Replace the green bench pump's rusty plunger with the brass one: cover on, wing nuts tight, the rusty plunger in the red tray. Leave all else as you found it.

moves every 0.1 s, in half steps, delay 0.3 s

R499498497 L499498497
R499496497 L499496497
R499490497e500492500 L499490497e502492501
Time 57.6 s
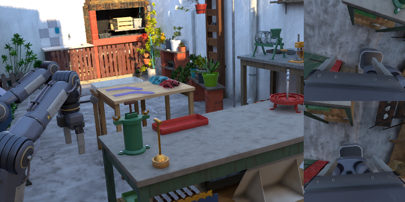C515 R426607527500600500555500417109e402580459 L379614643500600500555500417110e333588589

R498482499e500480500 L499480497e500482500
R498472499e500470500 L499470497e500470500
R499464497e500462500 L498462499e500462500
R499456497e502456501 L498456499e502458501
R499446497e501454503 L499448497e506456502
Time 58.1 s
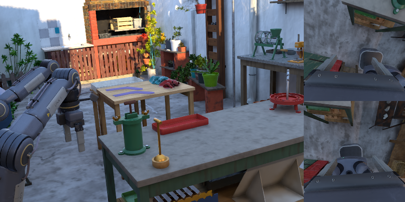C515 R426604527500600500555500417109e402577459 L379610643500600500555500417110e333585589

R499444497e502456505 L499444497e510456498
R501446498e500454504 L501444498e508454497
R499450497e501454503 L499448497e505452498
R498452499e499454502 L499452497e500454500
R499454497e500456500 L499452497e500456500
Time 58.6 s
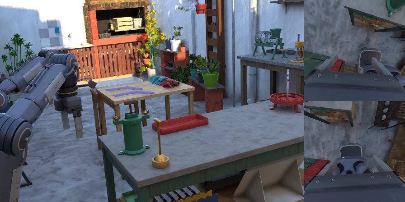C515 R426591527500600500555500417109e402565460 L379597643500600500555500417110e335573589

R499454497e500456500 L499452497e500456500
R499452497e500456500 L498452499e500454500
R499452497e499454502 L498452499e500454500
R499450497e499452502 L499448497e502452501
R499452497e500454500 L499450497e500454500
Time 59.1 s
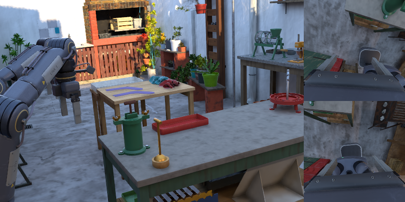C515 R426579527500600500555500417109e402553460 L379585643500600500555500417110e335561588

R499452497e502454501 L499450497e500454500
R499452497e502454501 L499450497e500454500
R499452497e500454500 L499450497e499454502
R499452497e499452502 L499452497e499454502
R496454498e499454502 L498454499e499456502
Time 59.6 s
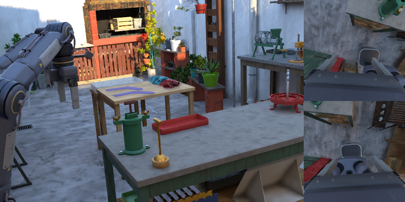C515 R426567527500600500555500417109e402541460 L379573643500600500555500417110e335549588

R496452498e499456502 L498452499e503456499
R499450497e501454503 L499450497e503454499
R500452496e502454501 L500452496e500454500
R499454497e500456500 L499452497e500456500
R499454497e500454500 L499452497e499454502
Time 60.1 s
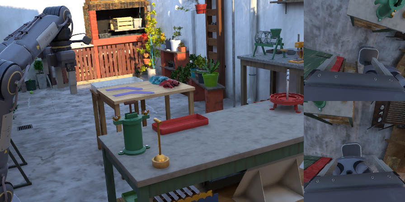C515 R426554527500600500555500417109e402528460 L379561643500600500555500417110e335536588

R498452499e499454502 L499450497e499454502
R499456497e500454500 L499456497e496456505
R499460497e499454497 L498460499e492454503
R499472497e500462496 L497470497e493462501
R499480497e499476497 L499478497e498474499
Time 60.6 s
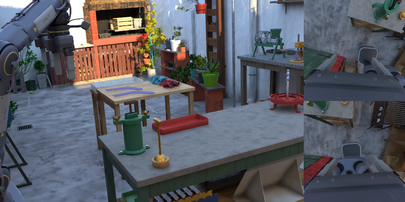C515 R426543527500600500555500417109e402516460 L379549643500600500555500417110e334525589

hold
L499496497
hold
hold
hold
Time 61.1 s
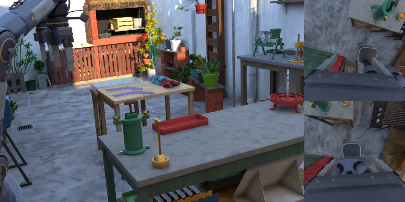C515 R426539527500600500555500417109e402511459 L379545643500600500555500417110e333519589

B501502498
B503511488
B507525473
B511539458
B515550447
B518556440
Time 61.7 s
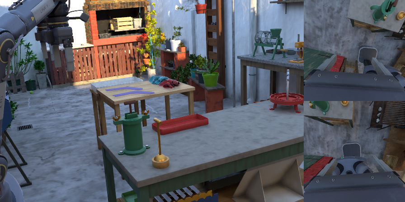C515 R426539527500600500553500415109e399511461 L383544644500600500553500415110e335519593

B519559436
B519557436
B517551444
B513541455
B508528469
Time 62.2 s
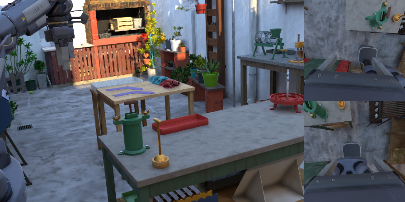C515 R424539538500600500534500406109e384511478 L406545662500600500534500406110e348519620

B504513485
B501505496
B500506499
B500513496
B501520494
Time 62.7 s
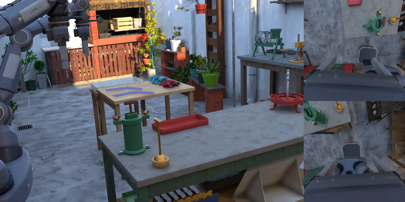C515 R424539541500600500525500403109e378511485 L418545666500600500525500403110e356519631

B501527492
R497498503 B501532490
B502537488
B502542486
B502548484
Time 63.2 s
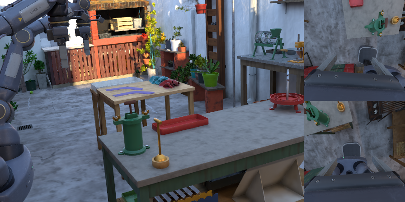C515 R422539550500600500522500403109e375511495 L419545675500600500522500403110e356519641

B502552483
B503556482
B503560481
B504565479
B504567478
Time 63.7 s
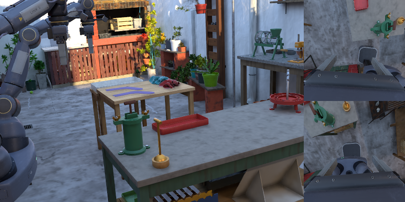C515 R417538569500600500517500401109e367511517 L421545694500600500517500401110e357519663

B504571477
B504574476
B504574476
B505577475
B505578474
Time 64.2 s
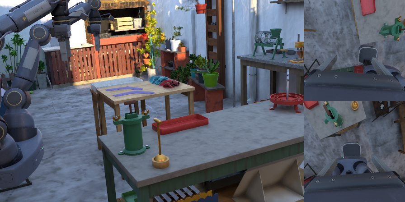C515 R413538593500600500510500400109e361511542 L426545718500600500510500400110e360519689

B505580474
B504579474
B504579475
B504578475
B504576475
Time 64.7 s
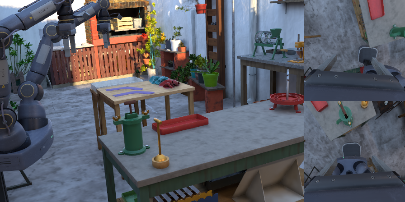C515 R411539625500600500501500400109e354511578 L435545747500600500501500400110e366519724

B504573476
B504572476
B504568478
B504567478
B504564479
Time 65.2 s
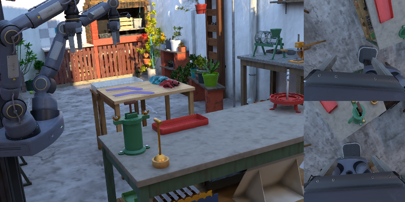C515 R411538656500600500492500400109e350511615 L446545776500600500492500400110e375519759

B503558481
B503555482
B502550484
B502545486
B502539488
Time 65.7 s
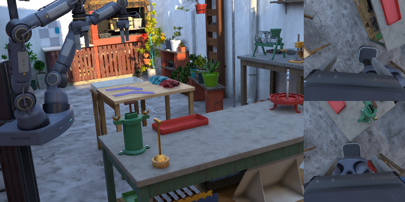C515 R413538682500600500485500401109e349511646 L457545799500600500484500401110e386519788

B502534489
B501529490
B500523492
B500517495
B501511497
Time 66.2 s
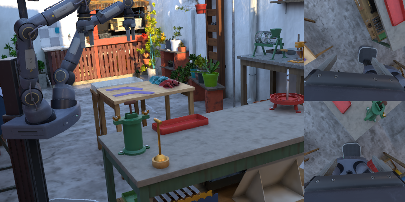C515 R416539699500600500480500402109e351511669 L466545814500600500480500402110e395519809

B501506498
B502504495
B504507487
B508513476
B512519465
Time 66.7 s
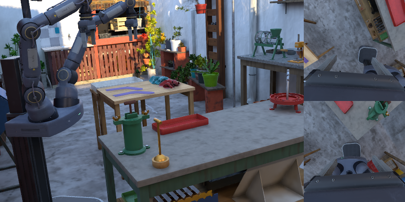C515 R417539703500600500478500402109e351511674 L468545818500600500478500402110e397519813

B516525456
B520529447
B523533439
B525537432
B527540426
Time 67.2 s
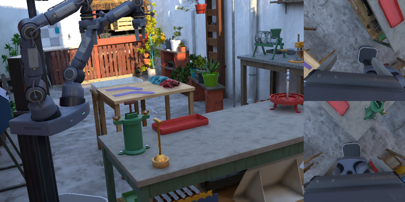C515 R419538701500600500466500406109e351511681 L485545807500600500466500406110e414519813

B530543421
B532545417
B533546415
B533545415
B532544416
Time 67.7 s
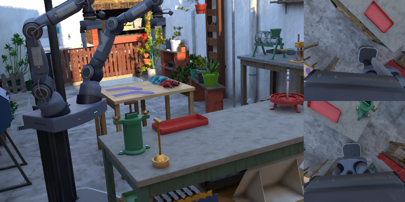C515 R424538696500600500442500419109e352511694 L515545781500600500442500419110e449519805

B531545417
B530543421
B528540427
B525536432
B522533440
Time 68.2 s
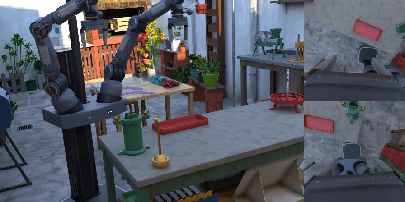C515 R427538689500600500421500439109e358511708 L540545743500600500421500439110e483519785

B520529446
B516524457
B512519465
B508513476
B504507487
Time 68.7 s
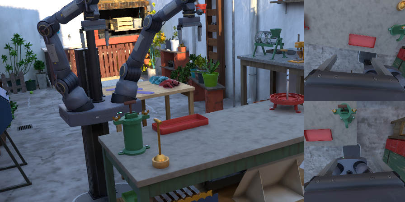C515 R428538683500600500410500457109e364511717 L549545713500600500410500457110e502519767

hold
hold
hold
hold
hold
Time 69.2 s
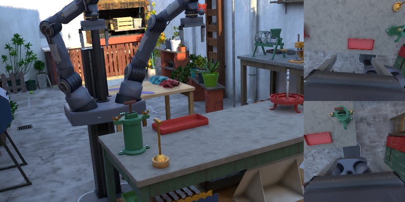C515 R428538682500600500408500461109e366511719 L550545706500600500408500461110e506519762

R500506496498496499460 L492504494498504499460
R503514488498488499460 L481512488498510499460
R506526476496480498460 L470522474496520498460
R510538465496472498500 L460532461496528498500
R513546458495466496500 L450540453494534498500
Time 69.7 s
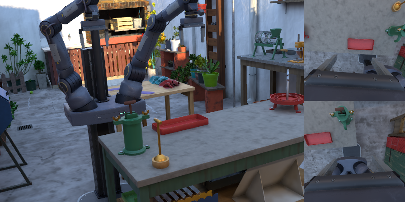C515 R428540681500600499409500458109e366511718 L549546705500600499407500464110e505518763

R514550456495462496460 L446544449494536500500
R515550454495462496462 L446544449494538500500
R515550454495462496500 L446544447493538501460
R515550454493462495500 L446544447493538501460
R514550456494464493500 L446544449491536501500
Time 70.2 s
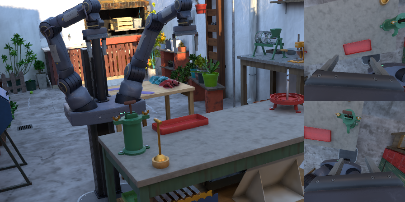C515 R432551670503600497425500433052e367512715 L537556693500600495400500492085e503517764

R516548457496464494500 L447544451491536501500
R517550455496462494500 L446544449493538501500
R517550455496462494500 L446544447495538502500
R517550455496462494500 L446544449495536502500
R516548457498462495500 L445544451493536501500
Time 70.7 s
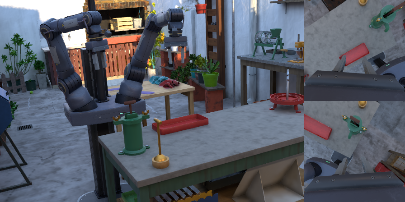C515 R436565658509599495452500412043e369514709 L524568679497599489403500526045e503518760

R516548457499462493500 L445544451492536503500
R516548457499464493500 L445544451494536504500
R518550458499462493500 L446544449494538504500
R518550458499462493500 L446544449494538504500
R516550457499462493500 L444544448494538504500
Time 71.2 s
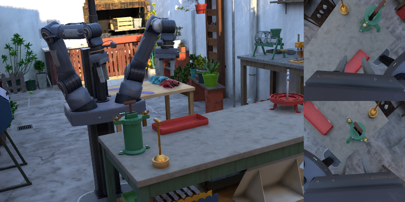C515 R441578646516599498484501401043e372519699 L510580666491599487417500556045e504521751

R515548459499464493500 L445544451496536505500
R515550459499462493500 L445544451496536505500
R516550457500462494500 L447546451496536505500
R516550461500466494500 L448544454496534505500
R519558471502470494500 L449554461496530505500
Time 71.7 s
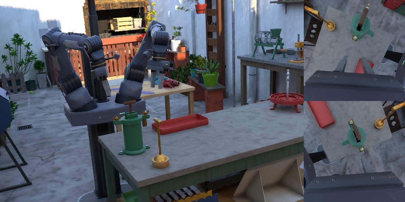C515 R445591635522598504517500402043e377527687 L496592652482598487440499580045e504529738

R520562483502478496500 L457558469497522503500
R518556494501486498500 L469554481499512502500
R513540501 L482538490499504502500
R507522505 L491522501
R503510503 L497510503
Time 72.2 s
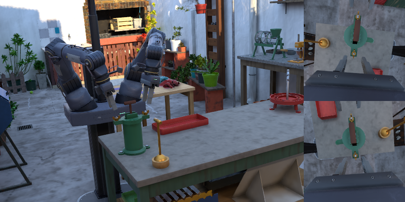C515 R450606627523597511540501408043e382538677 L485606642477597490459500591045e502538726

R501500503498500499500
hold
hold
hold
hold
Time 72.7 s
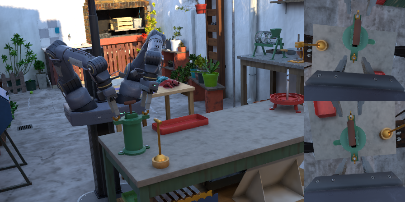C515 R451609628524597510540500408043e382539677 L484609642476597490460500591045e503539726

hold
R498498506 L498496504
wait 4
R497510507 L496510509
R496522514 L494522515498502499500
R506530516 L504530517
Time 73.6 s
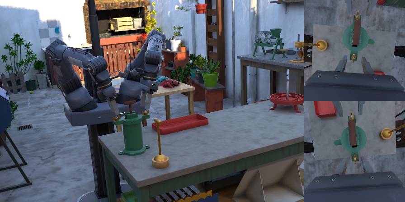C515 R451609628524597510540500408043e382539677 L484609642476597490460500591045e503538726

R517530516 L515528517
R521518522 L523518523
R517506531 L520506530
R505498539 L506498537
R489496537 L489498537
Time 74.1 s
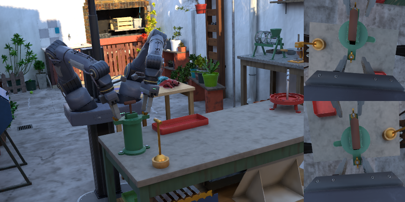C515 R454615631524597510540500408043e383539676 L486615646476597489460500592045e505538728

R468498530 L468498530503498499500
R451498518502498501500 L450498520
R444498500502496501500 L442498499502496501500
R448500478500496500500 L448498478500496500500
R468500458500496500500 L468500458500496500500
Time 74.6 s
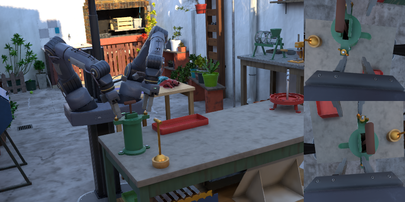C515 R450615639524597510541500409043e378534680 L482615653477597489459500591045e505533733

R496500448500496500500 L496500448
R527500461499496502500 L527500461499496502500
R546500483499496502500 L546500484499496502500
R554498510 L554500510500496500500
R548498531500496500500 L549500527498496499500
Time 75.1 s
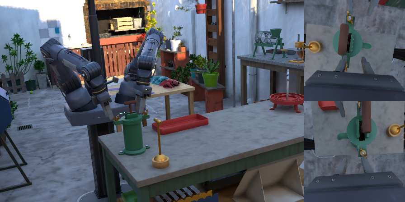C515 R444615631524596512544500410043e376537678 L476615645477597489456500590044e501536727

R525498549498496499500 L529500545498494499500
R496498555500494500500 L499498554500494500500
R467496538 L466496540
R449498518501496498500 L448496520501496498500
R445498492500496500500 L443498491500496500500
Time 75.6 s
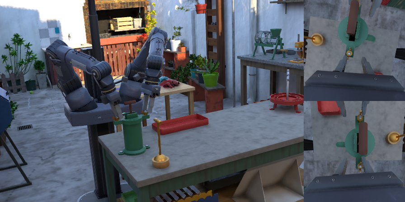C515 R453615636522597512547500412044e381537678 L485615650477596487452501588045e505534733

R450500470500496500500 L450498470500496500500
R476500455502496501500 L474500454
R504500450500496500500 L504500450500496500500
R535498469500496500500 L536500467
R548500490497496501500 L550500490499496502500
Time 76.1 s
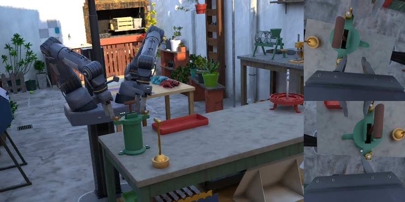C515 R443615635522597513550500414043e375535679 L475615649478597487450500586045e501533731

R551498517500496500500 L552500515500496500500
R545498536500496500500 L546500535498494499500
R520496552500496500500 L522498551498494499500
R490496554498494499500 L488496554500496500500
R460498533 L459496535500496500500
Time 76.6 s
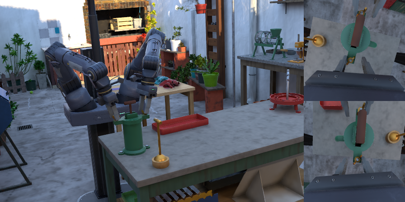C515 R452615631521597514554501416043e383541675 L484615646478597486446500584045e503536729

R446498510501496498500 L446498510502496501500
R445500481502496501500 L445498481500496500500
R455500464502496501500 L455500462500496500500
R482502451502496501500 L482500451
R511500453500496500500 L514500452500496500500
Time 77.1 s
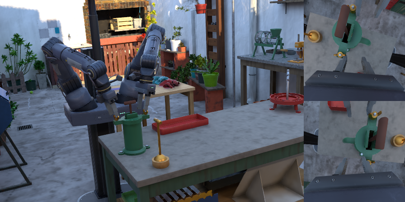C515 R445615637522597515557499418043e376536678 L478615651479597485443500582045e501531733

R539500475499496502500 L539498473500496500500
R548500499497496501500 L548500499500496500500
R550498525 L550500525500496500500
R540496543498496499500 L540500543498494499500
R514496554500496500500 L514498554
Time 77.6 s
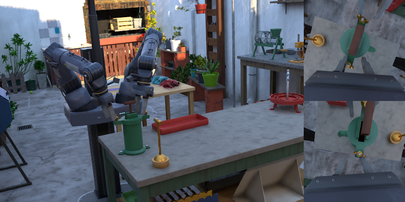C515 R446615628520597516560501420043e379542674 L479615642479597485441500580044e499536726

R482498553500496500500 L481496551500496500500
R454498526501496498500 L456498527502496501500
R445498501501494498500 L445498501502496501500
R449500472 L449498472500496500500
R461502458502496501500 L460498455500496500500
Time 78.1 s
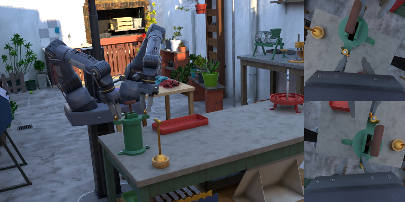C515 R449615638520597516563500422043e379537678 L481615652480597484437500578045e502530735

R489502450501496503500 L490498450500496500500
R521498455499494502500 L523500455500494500500
R543498481498482499500 L543500479497482501500
R547498502498470499487 L549500501497468501486
R537498509500460500500 L542498509498460499500
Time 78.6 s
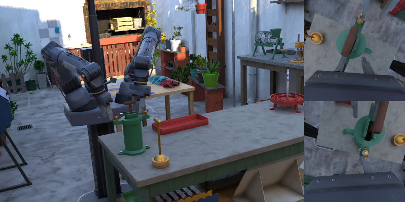C515 R442615630519596518566501425042e377540675 L475615644481597484434500575044e498533728

R527496503500462500500 L531498504501462498500
R513498499500474500500 L515496500500476500500
R503498499 L503498499500490500500
L499498502
R499498502498500499470 L497498503500500500490
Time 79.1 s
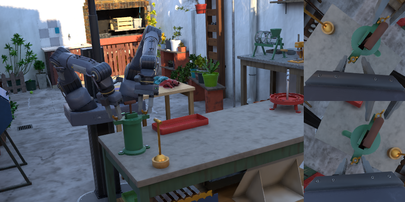C515 R451615628514597522584500446034e388549671 L484615642486597478416500554035e498532729

L497498503500500500490
R500498504500500500500 L497498503500500500480
hold
hold
hold
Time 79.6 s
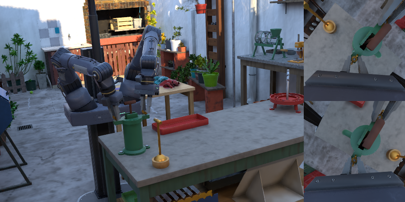C515 R451615628513597522585500447015e388549671 L484615642487597478415500553016e497532729

hold
R498496504500496500500 L499496502500496500500
R498492504500490500500 L499492502500490500500
R498490504500486500500 L498490504500486500500
R499492502500486500500 L498492504500486500500
R499494502 L499494502
hold
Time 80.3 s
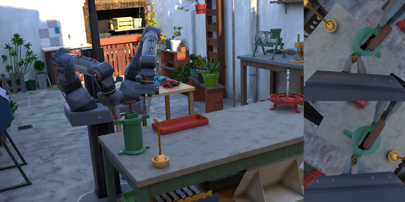C515 R451614628512597522587500451015e389549671 L484614642487597478413500549016e497532729

R498498504
hold
hold
R499484502 L499490502
R498466504 L499478502
R498452506500502500500 L498464504
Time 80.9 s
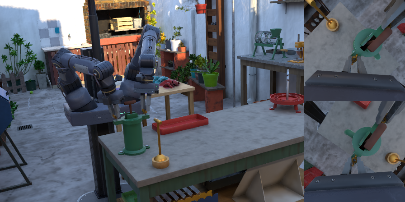C515 R451613628511597523589500455015e389549671 L484613642489597477411500545016e496531730

R497452512500506500500 L502460505
R495468522500516500500 L511468505
R490490535500524500500 L521484507500502500500
R485510541500532500500 L533508510500504500500
R484522548500536500500 L544526514498506499500
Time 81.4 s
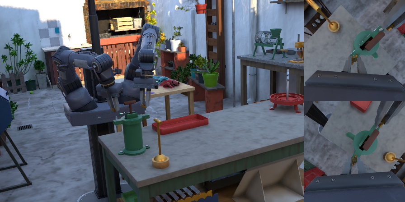C515 R451604630512597522587500451015e388545673 L485606642489597477411500545016e496529732

R485538552500538500500 L553544518498506499500
R483552551500540500500e457476519 L553554523500506500500
R483560551500540500500 L546568526500506500500
R483564551501540498500 L531574528
R483562551501538498500 L515576532500504500500
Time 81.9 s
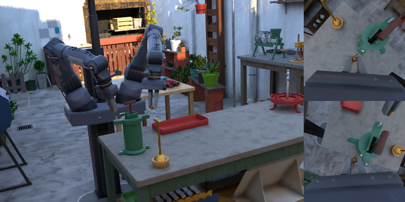C515 R447612641519597517567500426015e377535679 L496614646488597478413500549016e502531733

R481566551500540500500 L505580535
R482564549500538500500 L500580530500502500500
R483566551500538500500 L497582527
R484568548500536500500 L498582521500502500500
R487570540500532500500 L497576512
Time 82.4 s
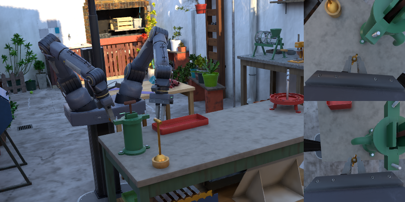C515 R443629654524597510538500407015e372531684 L500634653487597478414500552016e507535733

R490580528500522500500 L500566506
R493588517500512500500 L498556504
R497576507 L499540502
R499554502 L499528502
R499534502 L499518502
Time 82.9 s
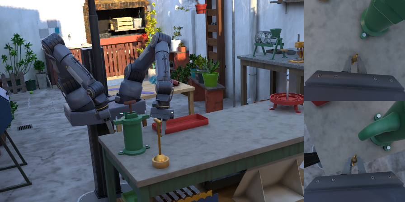C515 R440649662526597504515500401015e378533681 L500653656486597478415500552016e510543727

R499524502 L499516502
R499512502 L500508500
hold
L499500502
hold
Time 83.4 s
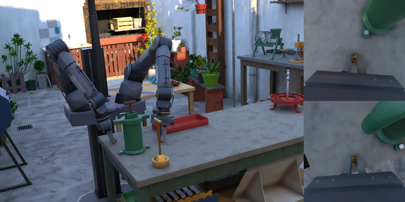C515 R440658663526597504515500401015e382538677 L500658655486597478415500553016e510546725

R499500502500500500520 L499500502500500500520
hold
hold
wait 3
R499496502 L499496502
R499484502 L499488502
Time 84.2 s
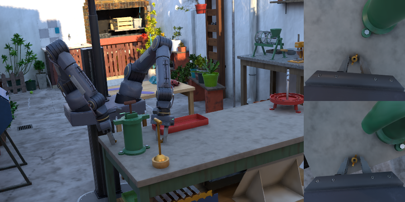C515 R440659663526597504515500401035e382538677 L500658655486597478415500552036e510546724

R500468500500500500520 L499476502
R499440497 L497456501
R497418492500498500500 L497440501497502501500
R497406477500496500500 L496432500492504503500
R495400461500494500500 L496434498489508506500
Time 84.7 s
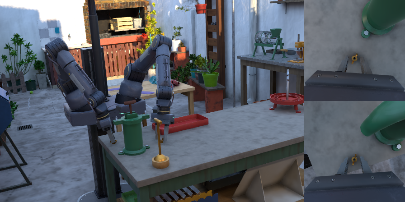C515 R440652662526597504515500401035e379535680 L500654655486597478415500552036e510544726

R494402452500492500500 L495440496485512511500
R495402450500492500500 L493444495481516514500
R495402450500492500500 L493444497480516516500
R495402450500492500500 L491444496480516517500
R501408451500490500500 L491444496480518517500
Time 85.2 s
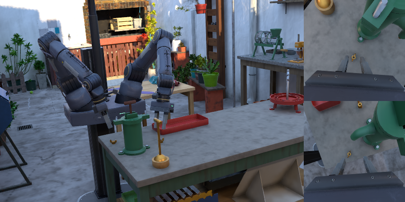C515 R439628653526597505520500402055e370528687 L499638655478593469419500559036e515538737

R511414448500490500500 L493442497480518517500
R538434451500486500500 L493442497479518519500
R564458455500484500500 L491444496481518520500
R587484463500484500500 L491442496483518521500
R597502471500486500500 L490442498483516521500
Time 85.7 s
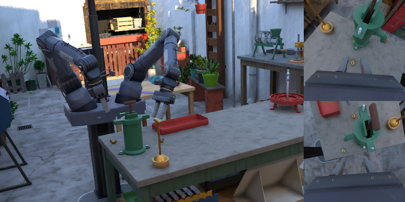C515 R441605639525597508529500404055e371529686 L497624653459581459429500571036e524540747

R590524488498490499500 L492442499483516521500
R576538506498494499500 L491446501485516520500
R553544514 L491452501487514516500
R532544511 L491462501489512515500
R512538507 L494472500493508512500
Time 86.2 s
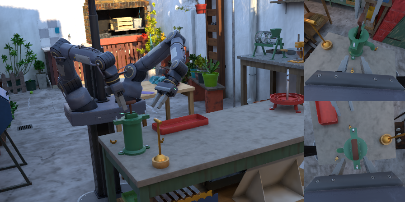C515 R462606633524597511539501408055e387538678 L496611652441567455440500580036e531544752

R503528503 L496482500495506507500
R499514502 L495488502
L497496503
hold
R497498501500500500460
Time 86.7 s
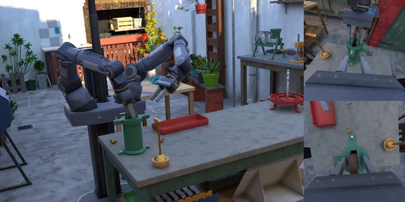C515 R468616635524597510539500408055e393543676 L494603652431558456446501584036e534548754

R497498501500500500460
R497498503500500500460 L497498501
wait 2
R499500502500500500460
R499500502500500500464
hold
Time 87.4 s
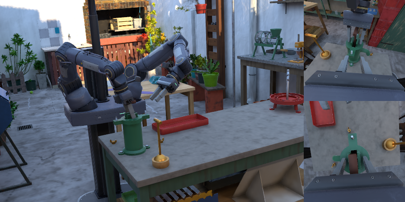C515 R468616635524597511539500408038e393543676 L494603652431558456446501584036e534548754

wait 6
R497500501 L497500501
hold
hold
L497498501
hold
R497498501
R497486501
R497468501
R499446502
R499432502
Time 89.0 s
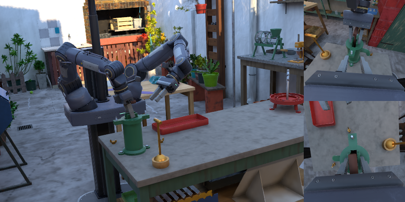C515 R468616635524597510539500408035e393543676 L494603652431558456446501584036e534548754

R497414501
R497404503
R494400508
R490412520 L496498500
R477438545 L486500496
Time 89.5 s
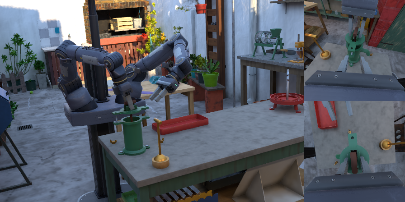C515 R468602635523597511539501408035e394539679 L494603652431558456446501584036e534548754

R463466571 L475500487
R450488594 L454502476
R444496602 L439504464500498500500
R444500607 L424508455
R445500605500498500500 L419510451501500503500
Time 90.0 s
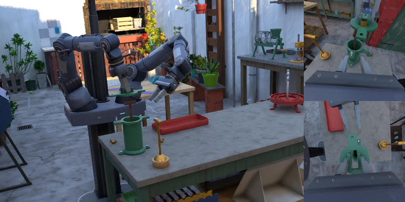C515 R463586645524597510539500408035e384528688 L491603650431558456446501584036e533548751

R451500596 L421522451
R458498580 L435530459500498500500
R471496557 L450532470
R478496541 L460528477
R490496520 L472522484
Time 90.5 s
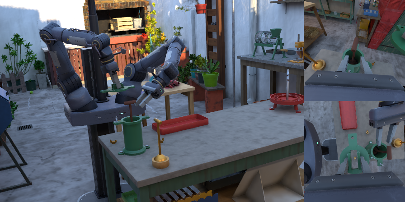C515 R451587669524597510540500408035e369518701 L474607639430557456446499584036e528551739

L479516489
L491506496
hold
hold
L499498502500500500464
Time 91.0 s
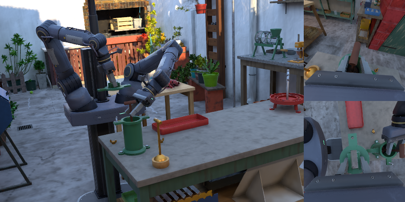C515 R447588678524597510540500408035e364516707 L464614633431557456446499584036e524555731

hold
hold
hold
hold
hold
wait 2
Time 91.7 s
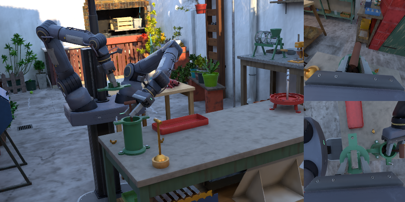C515 R447588677524597510540500408035e364516707 L464614633431557456445499584035e524555731

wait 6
R498494504
hold
hold
hold
L498482504
L498464504
L497436501
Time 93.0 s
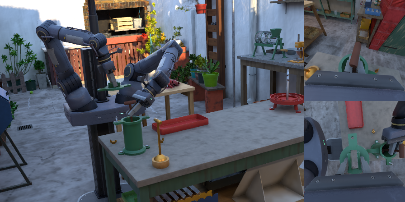C515 R447588678523597510540500408035e364516707 L464614633431557456446500584010e524555731

L497412501
L500396504
L502402505
L502410505
L501412503
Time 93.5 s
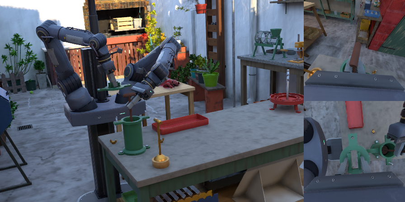C515 R447588678524597510540500408035e364515707 L464599633431558456445499584010e521547734

L500408504
L504394510
L519414536
L537446557
L554478577
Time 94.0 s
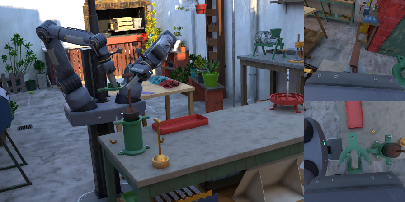C515 R447588677523597510540500408035e364516707 L464578633431557456446499584010e517541736

R499494502 L562504591
L564526596
L560536595
L560544595
L557544591
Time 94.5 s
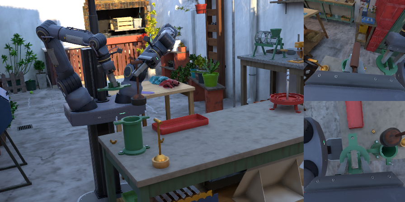C515 R447587678523597510540500408035e364516707 L478571652431557455445499584010e522532757

L559544592
L557542591500502500500
L560544595
L557546591e503500555
L556554589
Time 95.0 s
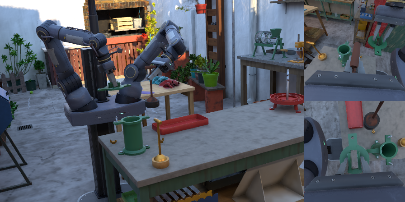C515 R447587678523597510540500408035e364516707 L493583675431557455445500584010e524529777

L549564579
L536574559
L523576538
L510564522
L503544512
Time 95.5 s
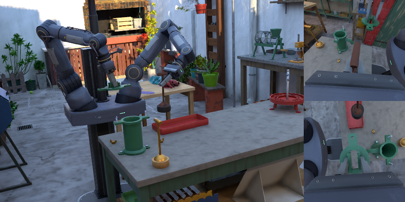C515 R447587678523597510540500408035e364515707 L506599695431557456446500584010e525530788

L498522504
L497508501
hold
hold
hold
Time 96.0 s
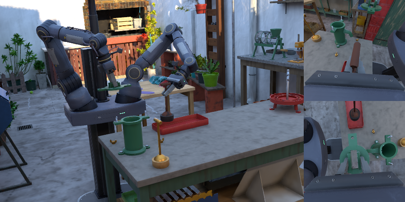C515 R447587678523597510540500408035e364515707 L508610698431557456446499584010e530535788

L497506501
L496518500501500498500
L496534500
L496542500501500498500
L495542502
L497530503
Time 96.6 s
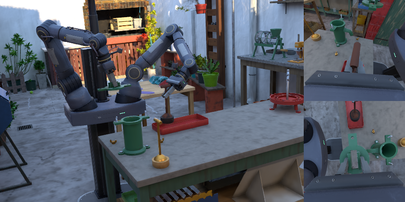C515 R447587678523597510540500408035e364515707 L508614698431558456446500584010e532537787

L497520503
L499514502
L497508501
hold
L499500502
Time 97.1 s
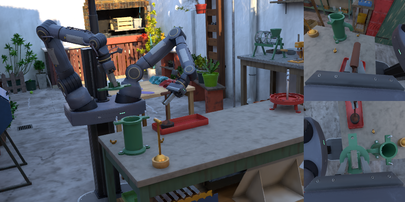C515 R447587678523597510540500408035e364515707 L507623697432558456446500584010e536542786

hold
L497506501500500500531
hold
hold
hold
hold
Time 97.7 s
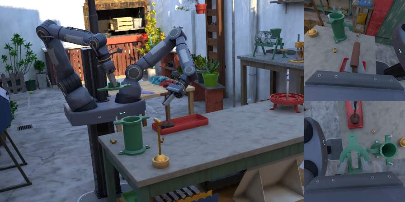C515 R447587678523597510540500408035e364515707 L507623697432558456446500584010e536542785

hold
hold
hold
L501498503
L510490508
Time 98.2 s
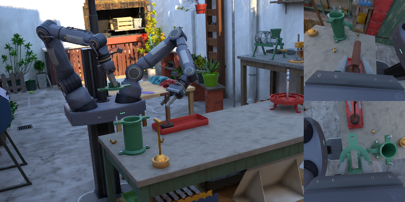C515 R447588678523597510540500408035e364515707 L507624697432558456446500584041e536543785

L522480516
L539462527
L555450534500498500500
L570444525500488500500
L577444508500480500500
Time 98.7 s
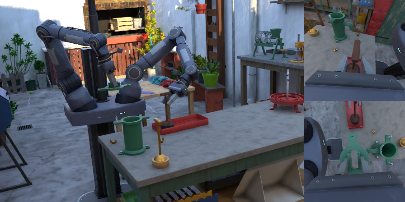C515 R447588678523597510540500408035e364515707 L512620700432558456446500584041e534541788

L572452485500472500500
L559464462498466499500
L535476439498464499500
L505488422500466500500
L479496406500470500500
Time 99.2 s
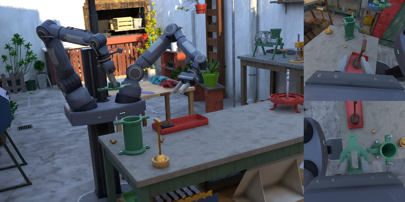C515 R447587678523597510540500408035e364515707 L530608700441559444431500572041e529535792

L465504398498472499500
L455506394498474499500
L455508396500474500500
L455508396500476500500
L455508396498476499500
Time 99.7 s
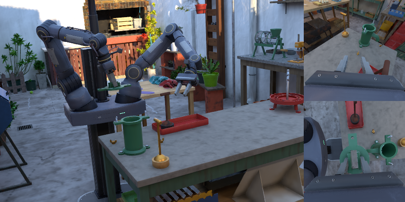C515 R447588678523597510540500408035e364515707 L527607679456558431416500554041e530535785

L455506396498474499500
L454508398500474500500
L456508399500474500500
L455508396499474497500
L454506398499476497500
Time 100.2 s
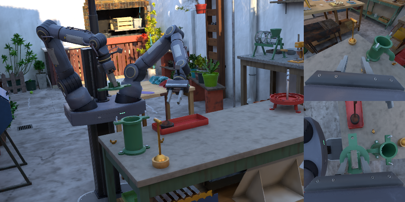C515 R447587678523597510540500408035e364515707 L516610649474558423405499532041e529537763

L456508399500476500500
L458508398500474500500
L458508400501474498500
L457506406499476497500
L464504420499480497500
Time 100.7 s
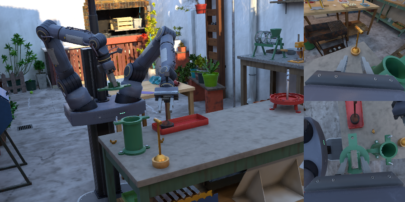C515 R447588678523597510540500408035e364515707 L505612623491558419401499510041e512536736

L474504439498484499500
L480500459498490499500
L491500481500494500500
L496498494
hold
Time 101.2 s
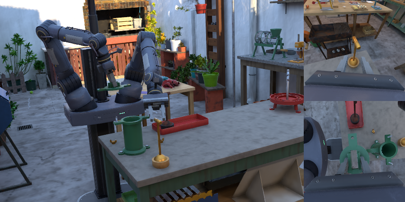C515 R446588677524597510540500408035e364515707 L497614603504557418400500495041e487539718

L499500502
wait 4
L500498504
hold
hold
hold
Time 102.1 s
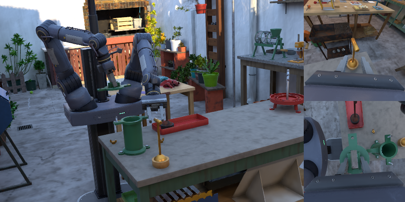C515 R446587678524597510540500408035e364515707 L497614602505558418400500494041e485539717

L503504493
L504512480
L505526463
L504532454
L504532454
L503526462498498499500
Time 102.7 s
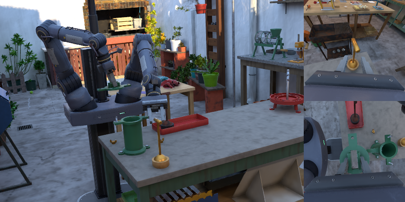C515 R447587678524597510540500408035e364515707 L498615600505558418400500494041e484543714

L501518472
L502514479
L502506490
L501502498
hold
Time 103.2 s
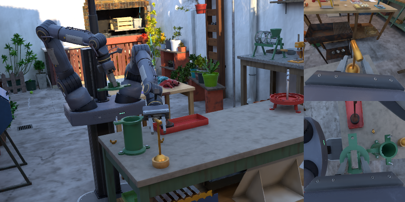C515 R446587678524597510540500408035e364515707 L498623589506557418400500493041e481555706

L499496502500500500460
hold
L500498504
hold
L501498503
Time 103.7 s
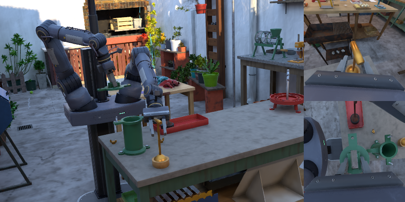C515 R446587678524597510540500408035e364515707 L498624588506557418400500493041e481556706

hold
hold
hold
hold
L501482503
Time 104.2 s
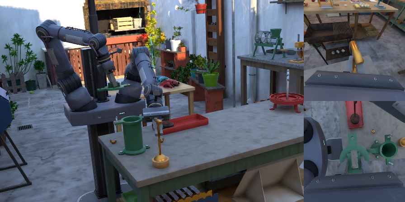C515 R446587678524597510540500408035e364515707 L498624588506558418400500493010e481556706

L500464504
L496430509498504499500
L490406520498510499500e502450527
L483396536497520501500e523436544
L476404553497528501500
L468412565497536501500
L466422570498538499500
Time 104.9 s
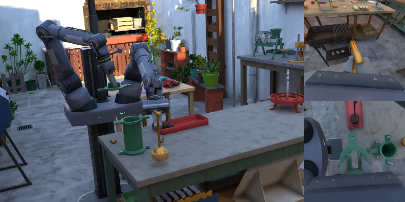C515 R446587678524597510540500408035e364515707 L497610590502558419400500498010e482546712

L465426572498540499500
L464424574498540499500
L464424576497542501500
L462426575497542501500
L464428574498540499500
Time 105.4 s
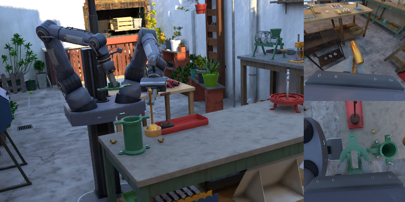C515 R447587678524597510540500408035e364515707 L491592605480558421403500525010e492533725

L464426576498540499500
L464426576497540501500
L466426577499540502500
L466428575500540500500
L466428577498540499500
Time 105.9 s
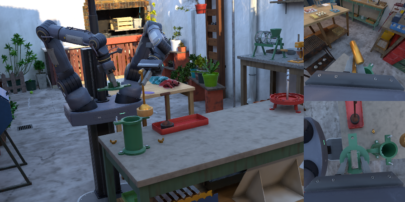C515 R447587678524597510540500408035e364516707 L481572625451558435420500560010e500525742

L467436568497540501500
L467448558499540502500
L471472533499540502500e501516468
L471496512497542501500
L473524487499540502500
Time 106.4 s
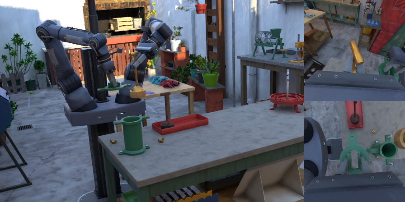C515 R447587678524597510540500408035e364516707 L473556643432558455445500583010e502522747

L475544468499540502500
L477562456499538502500
L478574454499536502500
L486578466499526502500
L491570481499514502500
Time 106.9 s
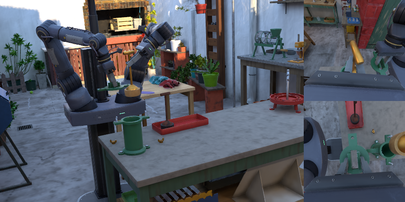C515 R447588678523597510540500408035e364515707 L467561641420558482478500597010e501536727

L497550497
L498534504500502500500
L500516504
hold
hold
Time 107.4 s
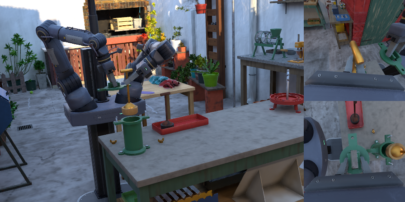C515 R447587678524597510540500408035e364515707 L464578635418557495494500600010e499549716

hold
hold
hold
L500506504
L502518505
L502526505
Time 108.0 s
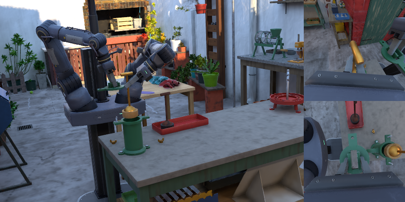C515 R447588678524597510540500408035e364515707 L464580635418557495494500600010e499550715

L500528504
L501530503
L500536504
L498548504
L498562504
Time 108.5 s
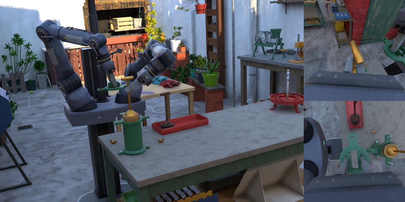C515 R447587678524597510540500408035e364515707 L465587635418557495494500600010e501550716

L499568502
L499570502
L498570504
L498556504
L498552504
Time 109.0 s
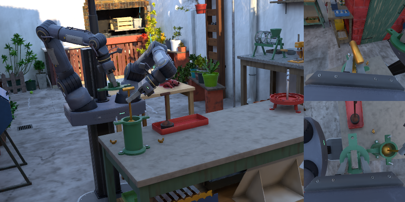C515 R447588678523597510540500408035e364515707 L464602635418557495494500600010e503554715

L500542504
L499536502
L499528502
L498520504
hold
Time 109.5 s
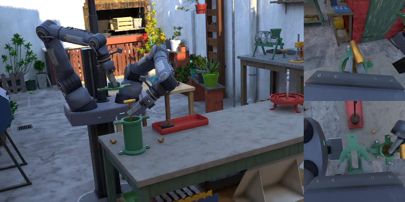C515 R447587678524597510540500408035e364515707 L464614635418556495494500600010e505559713

hold
hold
L498510504e491498496
L498504504501500498531e490494498
L498502504e493494501
Le498500499
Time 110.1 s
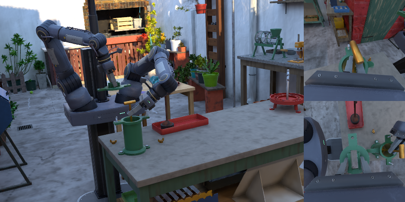C515 R447588678524597510540500408035e364515707 L464614635417556495494500600010e505559713

hold
hold
L497494503499500497500
hold
hold
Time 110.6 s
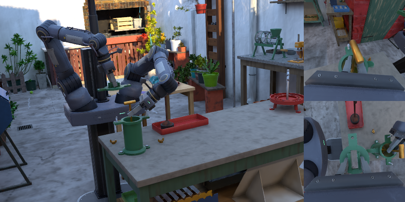C515 R447588677524597510540500408035e364516707 L465615635418557495494500600023e504559713

R500496500 L501498503
R505496489 L510492502
R509496473 L523484503
R519498449 L543470505
R528498427 L562458509501498498500
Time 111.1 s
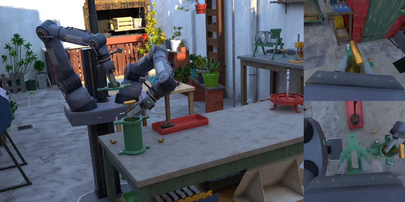C515 R447587677524597510540500408035e365516707 L464614635418557495494500600041e504558713

R535498413 L576458521501494492500
R536498404 L580466532500492485500
R537498403 L570478540501490481500
R537498401500502500500 L555492539501490481500
R534498410 L535500530503492484500
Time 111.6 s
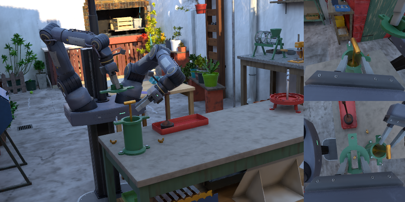C515 R453588660523597511540501408035e375522694 L479606637421560493491500600041e509554718

R528496423 L522500520503496488500
R520496441 L510498513
R513496460
R506494481
R502492494 L497498503498500499500
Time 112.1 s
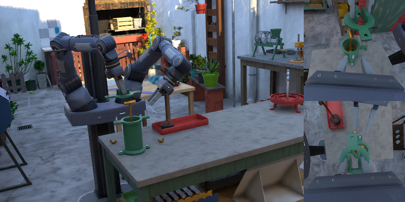C515 R462588637523597511540501408035e390534682 L490604644430570489485500599041e510545725

hold
hold
hold
hold
hold
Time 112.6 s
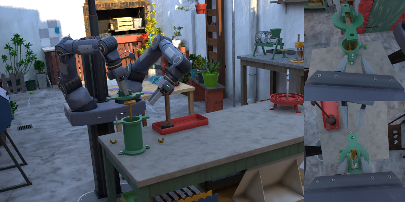C515 R463589633523597511539501408035e392537681 L490604645430571489485501599041e510545725

hold
L497498501
hold
R497496501
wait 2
R511500509
R522506516499500497500
R523518516
R515528511
R505536504
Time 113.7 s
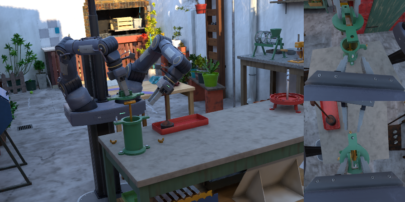C515 R466590634524597510539500408035e393537681 L490604644430571489485501599041e510545725

R499540502
R497544503
R498548504
R497544503
R497538501
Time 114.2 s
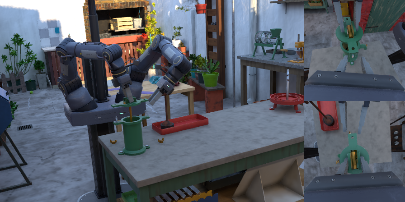C515 R468600635524597510539500408035e393538679 L490604644430571489485501599041e510545725

R497526501
R498520504
R498520504
R498524504
R497526501
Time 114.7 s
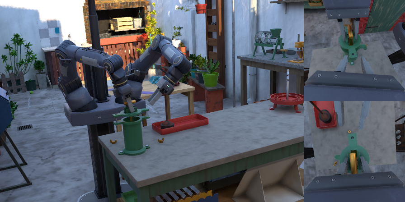C515 R468610635524597510539500408035e393540677 L490604644430571489485501599041e510545725

R497522501
R497512501
hold
hold
hold
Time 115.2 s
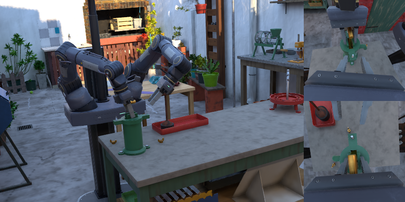C515 R468616635524597510539500408035e393542676 L490604644430571489485501599041e510545725

R498504504500500500514
hold
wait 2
R497500501
hold
R497490501 L498500504
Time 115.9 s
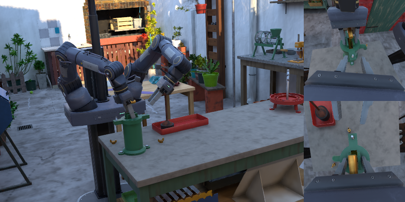C515 R468617635524597510539500408049e393542676 L490604644430571489485501599041e510545725

R497476501 L500506504501498498500
R486462496 L501512507500496494500
R466456488 L505518509502494490500
R445460481500502500500 L506524511504492486500
R433466483500506500500 L507532514505492483500
R436476497500512500500 L511538515504490480500
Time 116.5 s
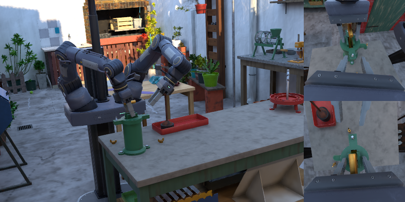C515 R466612634524597510539500408049e391540677 L491606645432573488483501599041e510544726

R454486517500522500500 L513540516504488480500
R467494536500530500500 L514540519504488480500
R475498550500536500500 L514540519505490478500
R477506555500538500500 L514542519507490479500
R476518557500538500500 L515542517507488479500
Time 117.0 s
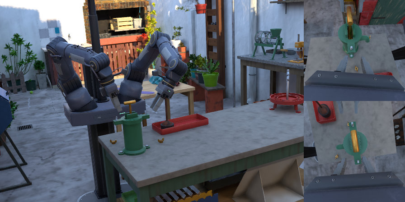C515 R453606634525596507528500404049e380532682 L493616648446583485474500597041e507539729

R474534556500540500490 L514544519507488479500
R474550556500540500500 L514544519507488479500
R476566557500540500500 L512550518509488480500
R476580557500540500500 L511558515508490482500
R477592553499538502500 L510562513506492485500
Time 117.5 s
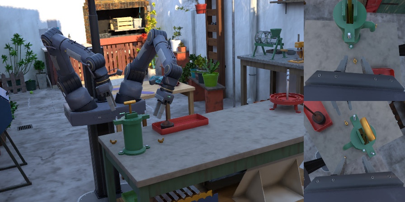C515 R446611647526596498494500400049e373523693 L497627652463592486465500594041e503536729

R478598547500534500500 L507560509504494491500e487520473
R484600539500526500500 L503554508502496494500
R487596527500516500500 L500546504
R494580515500508500500 L501534503
R497558507500504500500 L501524503
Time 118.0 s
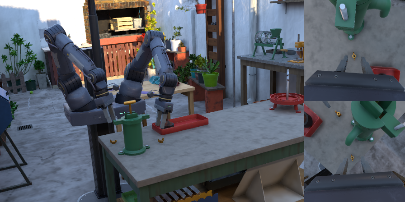C515 R441633660524596490463500407039e380522695 L500642655476596489458500591041e499539723

R498536504 L499516502
R499516502
hold
L499498502
hold
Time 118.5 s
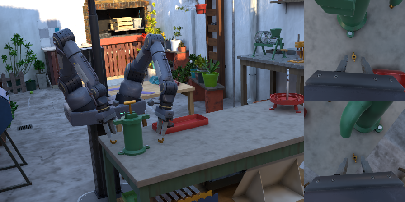C515 R440649663524596489457500410039e389526690 L500649656476597489458500591041e500542721

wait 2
R499508502 L499510502
R499520502502500501500 L500522500
R500530500 L500532500
R500532500 L500532500
R499530502 L499528502
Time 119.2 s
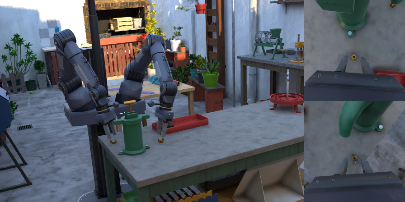C515 R440652663523597489458500409039e390528689 L500652656476597489458500591041e501544720

R500522504 L499522502
R498512504 L499510502
hold
hold
R499498502500500500460 L499500502500500500460
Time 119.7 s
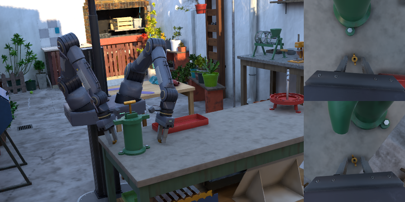C515 R440658663523597489458500409039e394532686 L500658655476597489458500591041e502547718

hold
hold
hold
hold
hold
hold
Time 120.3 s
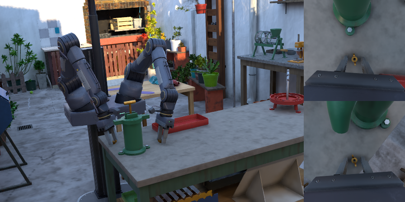C515 R440658663523597489458500409031e394532686 L500658655476597489458500591035e502548718

hold
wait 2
R499484502 L499490502
R500464500 L499482502
R502434496500496500500 L499468502
R501414492500490500500 L497458501
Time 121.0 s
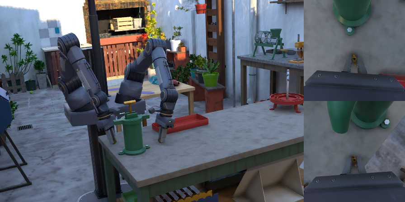C515 R440658663523597489458500409016e394532686 L500658655476597489458500591016e502548718

R504402480500480500500 L498444499
R508406471500472500500 L496438500
R511418463500466500500 L495430496500496500500
R513432460500462500500 L492426494
R512440457500460500500 L490424494500496500500
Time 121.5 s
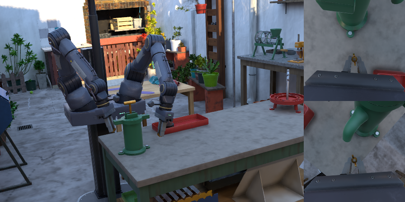C515 R441637659524597492469500405016e379524691 L500647655476597489458500591016e500541722

R512442457500460500500 L488426493502494501500e477472514
R511442459500460500500 L487426490500492500500
R510444461500460500500 L485428489500494500500
R511444459499460497500 L484428491500494500500
R513442458499460497500 L483426489500492500500
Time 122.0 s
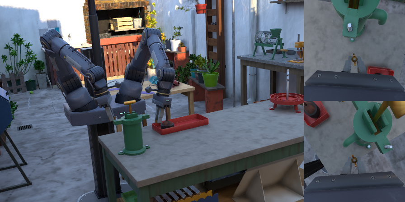C515 R444621647525597501504500400016e373527687 L497628653477597488453500588016e495533727

R511448459500462500500 L481432488500492500500
R510456461500462500500 L482436486500490500500
R511466459500460500500 L475446481500488500500
R510476461498462499500 L469460476500484500500
R510486465498466499500 L464476472500484500500
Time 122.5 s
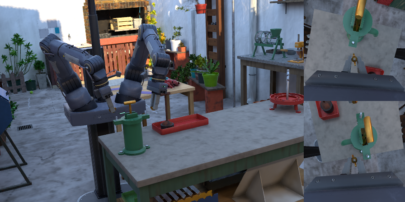C515 R447608638524597509534501406016e374532682 L493612650478597487448500586016e492529730

R510494472500472500500 L465490474500486500500
R511508483500480500500 L473504482500490500500
R514518493499488502500 L480512490
R510516502497494501500 L489510495
R505510504 L494506500
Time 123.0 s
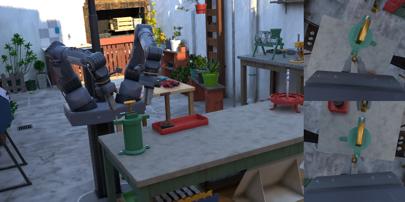C515 R450605628520596517562500421016e383542674 L485606643480597484437500578016e486529728

R501502503 L497502501
hold
L499500502
L501500503500498500500
hold
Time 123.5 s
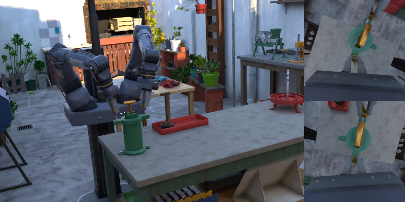C515 R451607628519597516564500423016e384543673 L484607642480597484437500578016e485529727

hold
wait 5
R498508504 L500506504
R500516504 L502514505
R498518504 L502518505
R498516504 L501516503
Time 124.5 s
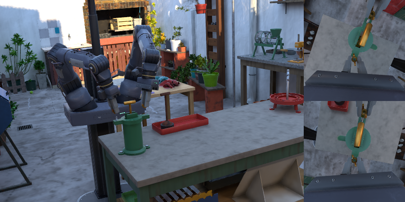C515 R451608628520597516564500423016e384543673 L484608642480597484436500577016e485529727

R499516502 L499516502
R501516503 L498516504
R499516502 L500516504
R498514504 L501514503
R498510504 L501510503
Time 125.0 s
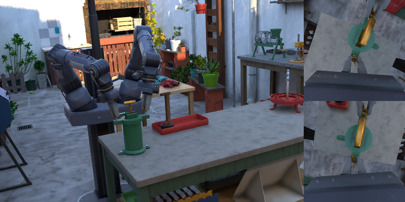C515 R451613628520597516564500423016e384544673 L484613642480597484436500577016e486530726

R498506504 L500506504
R498504504
hold
hold
hold
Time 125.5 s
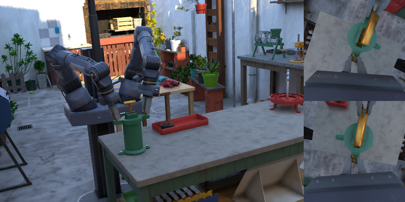C515 R451615628520597516563500423016e384545672 L484615642480597484436500577016e486531725

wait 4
R498504504502500501528 L498502504500500500528
hold
hold
R498504504500498500500
hold
hold
hold
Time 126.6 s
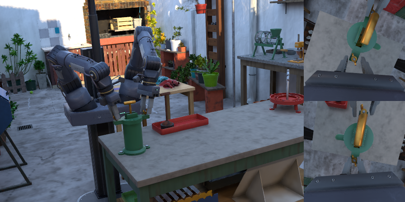C515 R451616628520597517564500423028e384545672 L484616642480597484436500577044e486531725

hold
R497498503 L495498502
R487496505 L486496503
R474496504501500498500 L471496501
R462496502 L459496500e476498496
R458500508 L456498507e474494500
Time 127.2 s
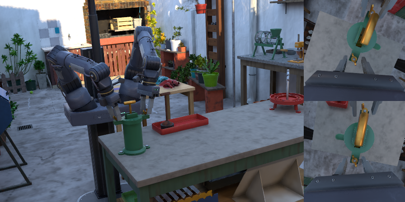C515 R451616628520597517564500423044e383545672 L484615642480597484436500577044e486531725

R462498529 L462498528
R478498547 L479498545
R504498552 L502498553
R530498543500502500500 L528498547
R550498530 L550500530
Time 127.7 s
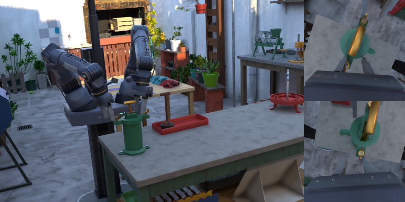C515 R442616631521596517564500423044e374540675 L475615645480597483436500577045e481527728

R554498510 L553500509500498500500
R545500480 L545500480
R522500459 L523500460
R495500455500500500500 L498500454
R471500460 L470498459
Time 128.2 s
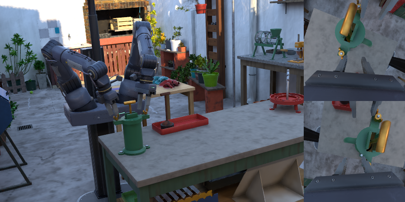C515 R451615637520596517563500422043e380540675 L483615651480597483436500577043e486526731

R451500471 L451498473
R446498495500502500500 L445498492
R452498526 L452496521
R476498546e464476518 L472496545
R502498553e484484513 L499496554499498502500
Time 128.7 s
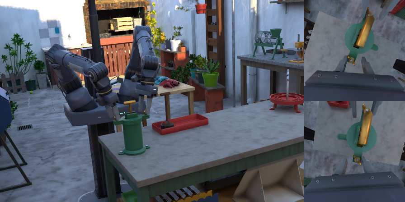C515 R447616628520596517563500422044e378543673 L479615642480597484436500576044e483530725

R530496543500500500500 L526498546
R550498532500500500500 L547500533
R555498513500500500500 L553502514
R547498481 L546500483e510518480
R524498458 L527500461
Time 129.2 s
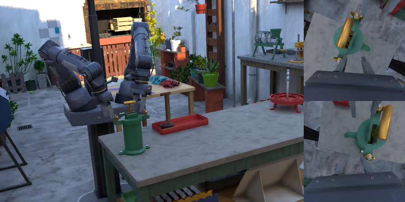C515 R444615636521597516562500421044e374539676 L476615650480596482435501576044e483525732

R498500454 L500500452
R471500460 L472498458
R451500471500502500500 L452498469
R443500491 L444496489
R451500523 L448498520500498500500
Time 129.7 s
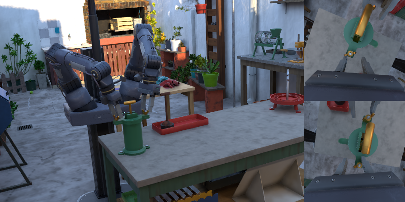C515 R452615631520596517562500422043e381544673 L484615645480597483435500576044e485530727

R472498545 L469496543
R502496553500502500500 L497496553
R528496547 L526498548
R550498532 L546500535
R555498514 L552502515
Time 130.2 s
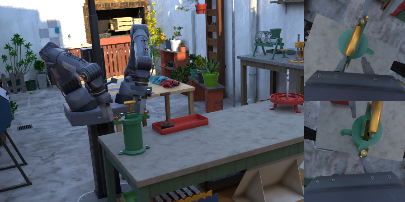C515 R442616633521596516561500421044e373539676 L474615647481597483434500575044e481526730

R548498483 L547500485
R525498461 L529500462
R498500454 L502500453
R472500458 L477498456498498499500
R452500469498502499500 L453498467
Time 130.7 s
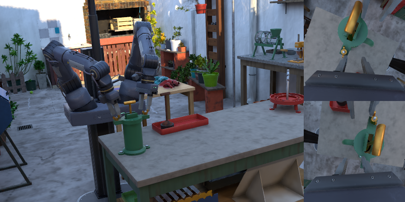C515 R452615636521596516560501420043e381542674 L484615650480597483434499575043e486527730

R446500490 L445496487
R450498520 L447498517e473486508
R471498544 L470498540
R500498552 L495498552
R528498547501502503500 L523498549500498500500
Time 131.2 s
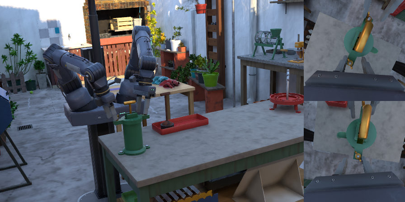C515 R445616629522596516560500420044e376541674 L477615642481597483433500575044e481529726

R549498534 L543500538
R552498515 L551500519502498501500
R547498485 L549498488
R527498461 L533500464
R502500453499500497500 L505500452
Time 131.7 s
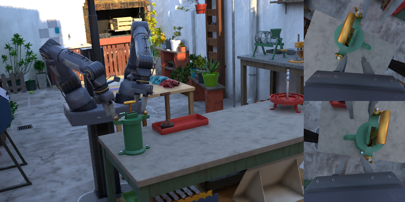C515 R448615638521597516559500419044e378538676 L479615652481597482433501574044e484524733

R486502457 L492500458
R487504469 L493502471
R497504481 L500502485
L503502497
hold
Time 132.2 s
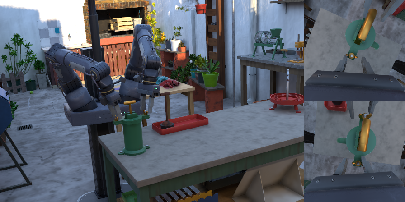C515 R452615631521596516559500419044e382543673 L484615644481597483433500574044e485529727

R498498504
hold
R499500502500500500460 L499498502500500500460
R499500502500500500460 L499498502500500500460
R499498502500500500460 L501500503500500500460
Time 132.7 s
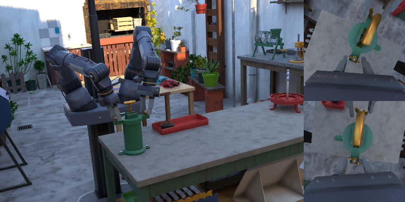C515 R451616628521596515559500419044e382545672 L484616642481597482433500574044e485531725

R499498502500500500462
L498498504500500500461
R502498505
L499498502
hold
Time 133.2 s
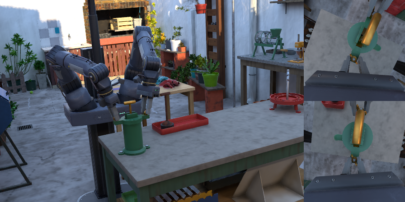C515 R451616627521596516559500419015e383545672 L484616642481597483433500574016e485531725

R502498505500508500500 L499498502500506500500
R502498505500522500500 L499498502500520500500
R502498505500534500500 L499498502500532500500
R502498505500538500500 L498498504500538500500
R502498505500540500500 L498498504500540500500
R503498503500540500500 L498498504499540502500
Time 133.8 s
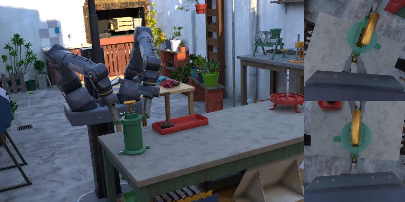C515 R451616628523597513548500412015e382543673 L484616642479597485442500581016e487532724

R503498503500542500500 L498498504499540502500
R503498503500542500500 L498498504499540502500
R503498503500544500500 L498498504500542500500
R503498503498544499500 L500498504500542500500
R501498503498546499500 L500498504502542501500
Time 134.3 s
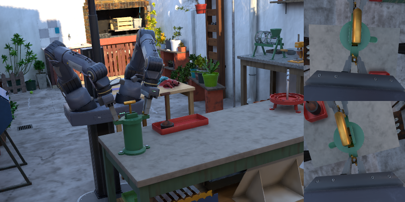C515 R451616628525597505517501401015e381538677 L484616642475597492471500596016e490536722

R501498503498546499500 L500498504502542501500
R501498503498538499500 L500498504502536501500
R501498503498524499500
hold
hold
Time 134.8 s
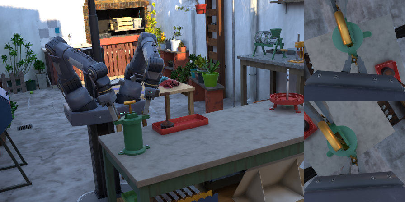C515 R451616627526597496485500401017e381534680 L484616642474597500502501600017e491540719

R500498504498506499524 L501498503502506501525
hold
hold
hold
L500500504
hold
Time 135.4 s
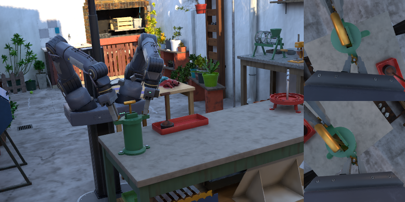C515 R451616628526597496482500402020e381534681 L484616642474597501505501600025e491541718

R498496499 L498498504
R499486502 L499486502
R499472502 L499472502e491496501
R496450505 L501450507e491488507
R489432506500498500500 L503430514500498500500
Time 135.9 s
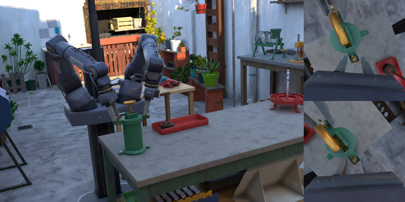C515 R451616628526597495480500402042e381533682 L484616642474596502507500600042e491541718

R470422515500494500500 L512422533500494500500
R449428524500492500538 L521428554500492500538
R433434530500488500500 L527434570500488500500
R425438534500486500500 L529438575500486500500
R433448530502488501500 L526450567500488500500
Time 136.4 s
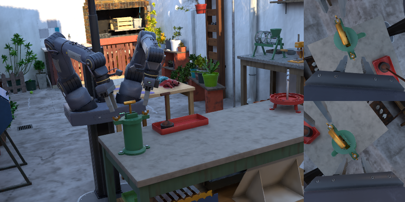C515 R447602629526596495482500402042e376527687 L486601646474596501505500600042e491533725

R444458524502490501500 L524458556500490500500
R460470518 L517468542
R473478513500496500500 L512478529500496500500
R485488509 L505488515
L501496507
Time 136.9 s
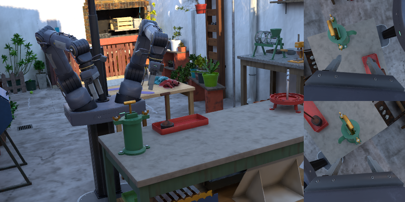C515 R431588636526596498492500400080e364521697 L492588662474596498494501600080e494522741

hold
hold
hold
hold
hold
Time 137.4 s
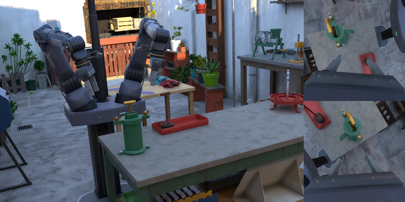C515 R428586637526596498493500400080e363520698 L494586665474596498493500600080e494521743

hold
hold
hold
hold
hold
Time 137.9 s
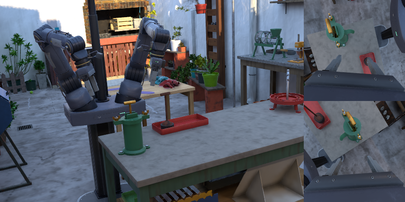C515 R428586637526597498493500400080e363520698 L493586665474596498493500600080e494521743

hold
hold
hold
hold
hold
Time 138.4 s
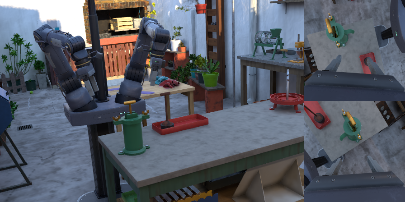C515 R428586637526597498493500400080e363520698 L493586665474596498493500600080e494521743

done
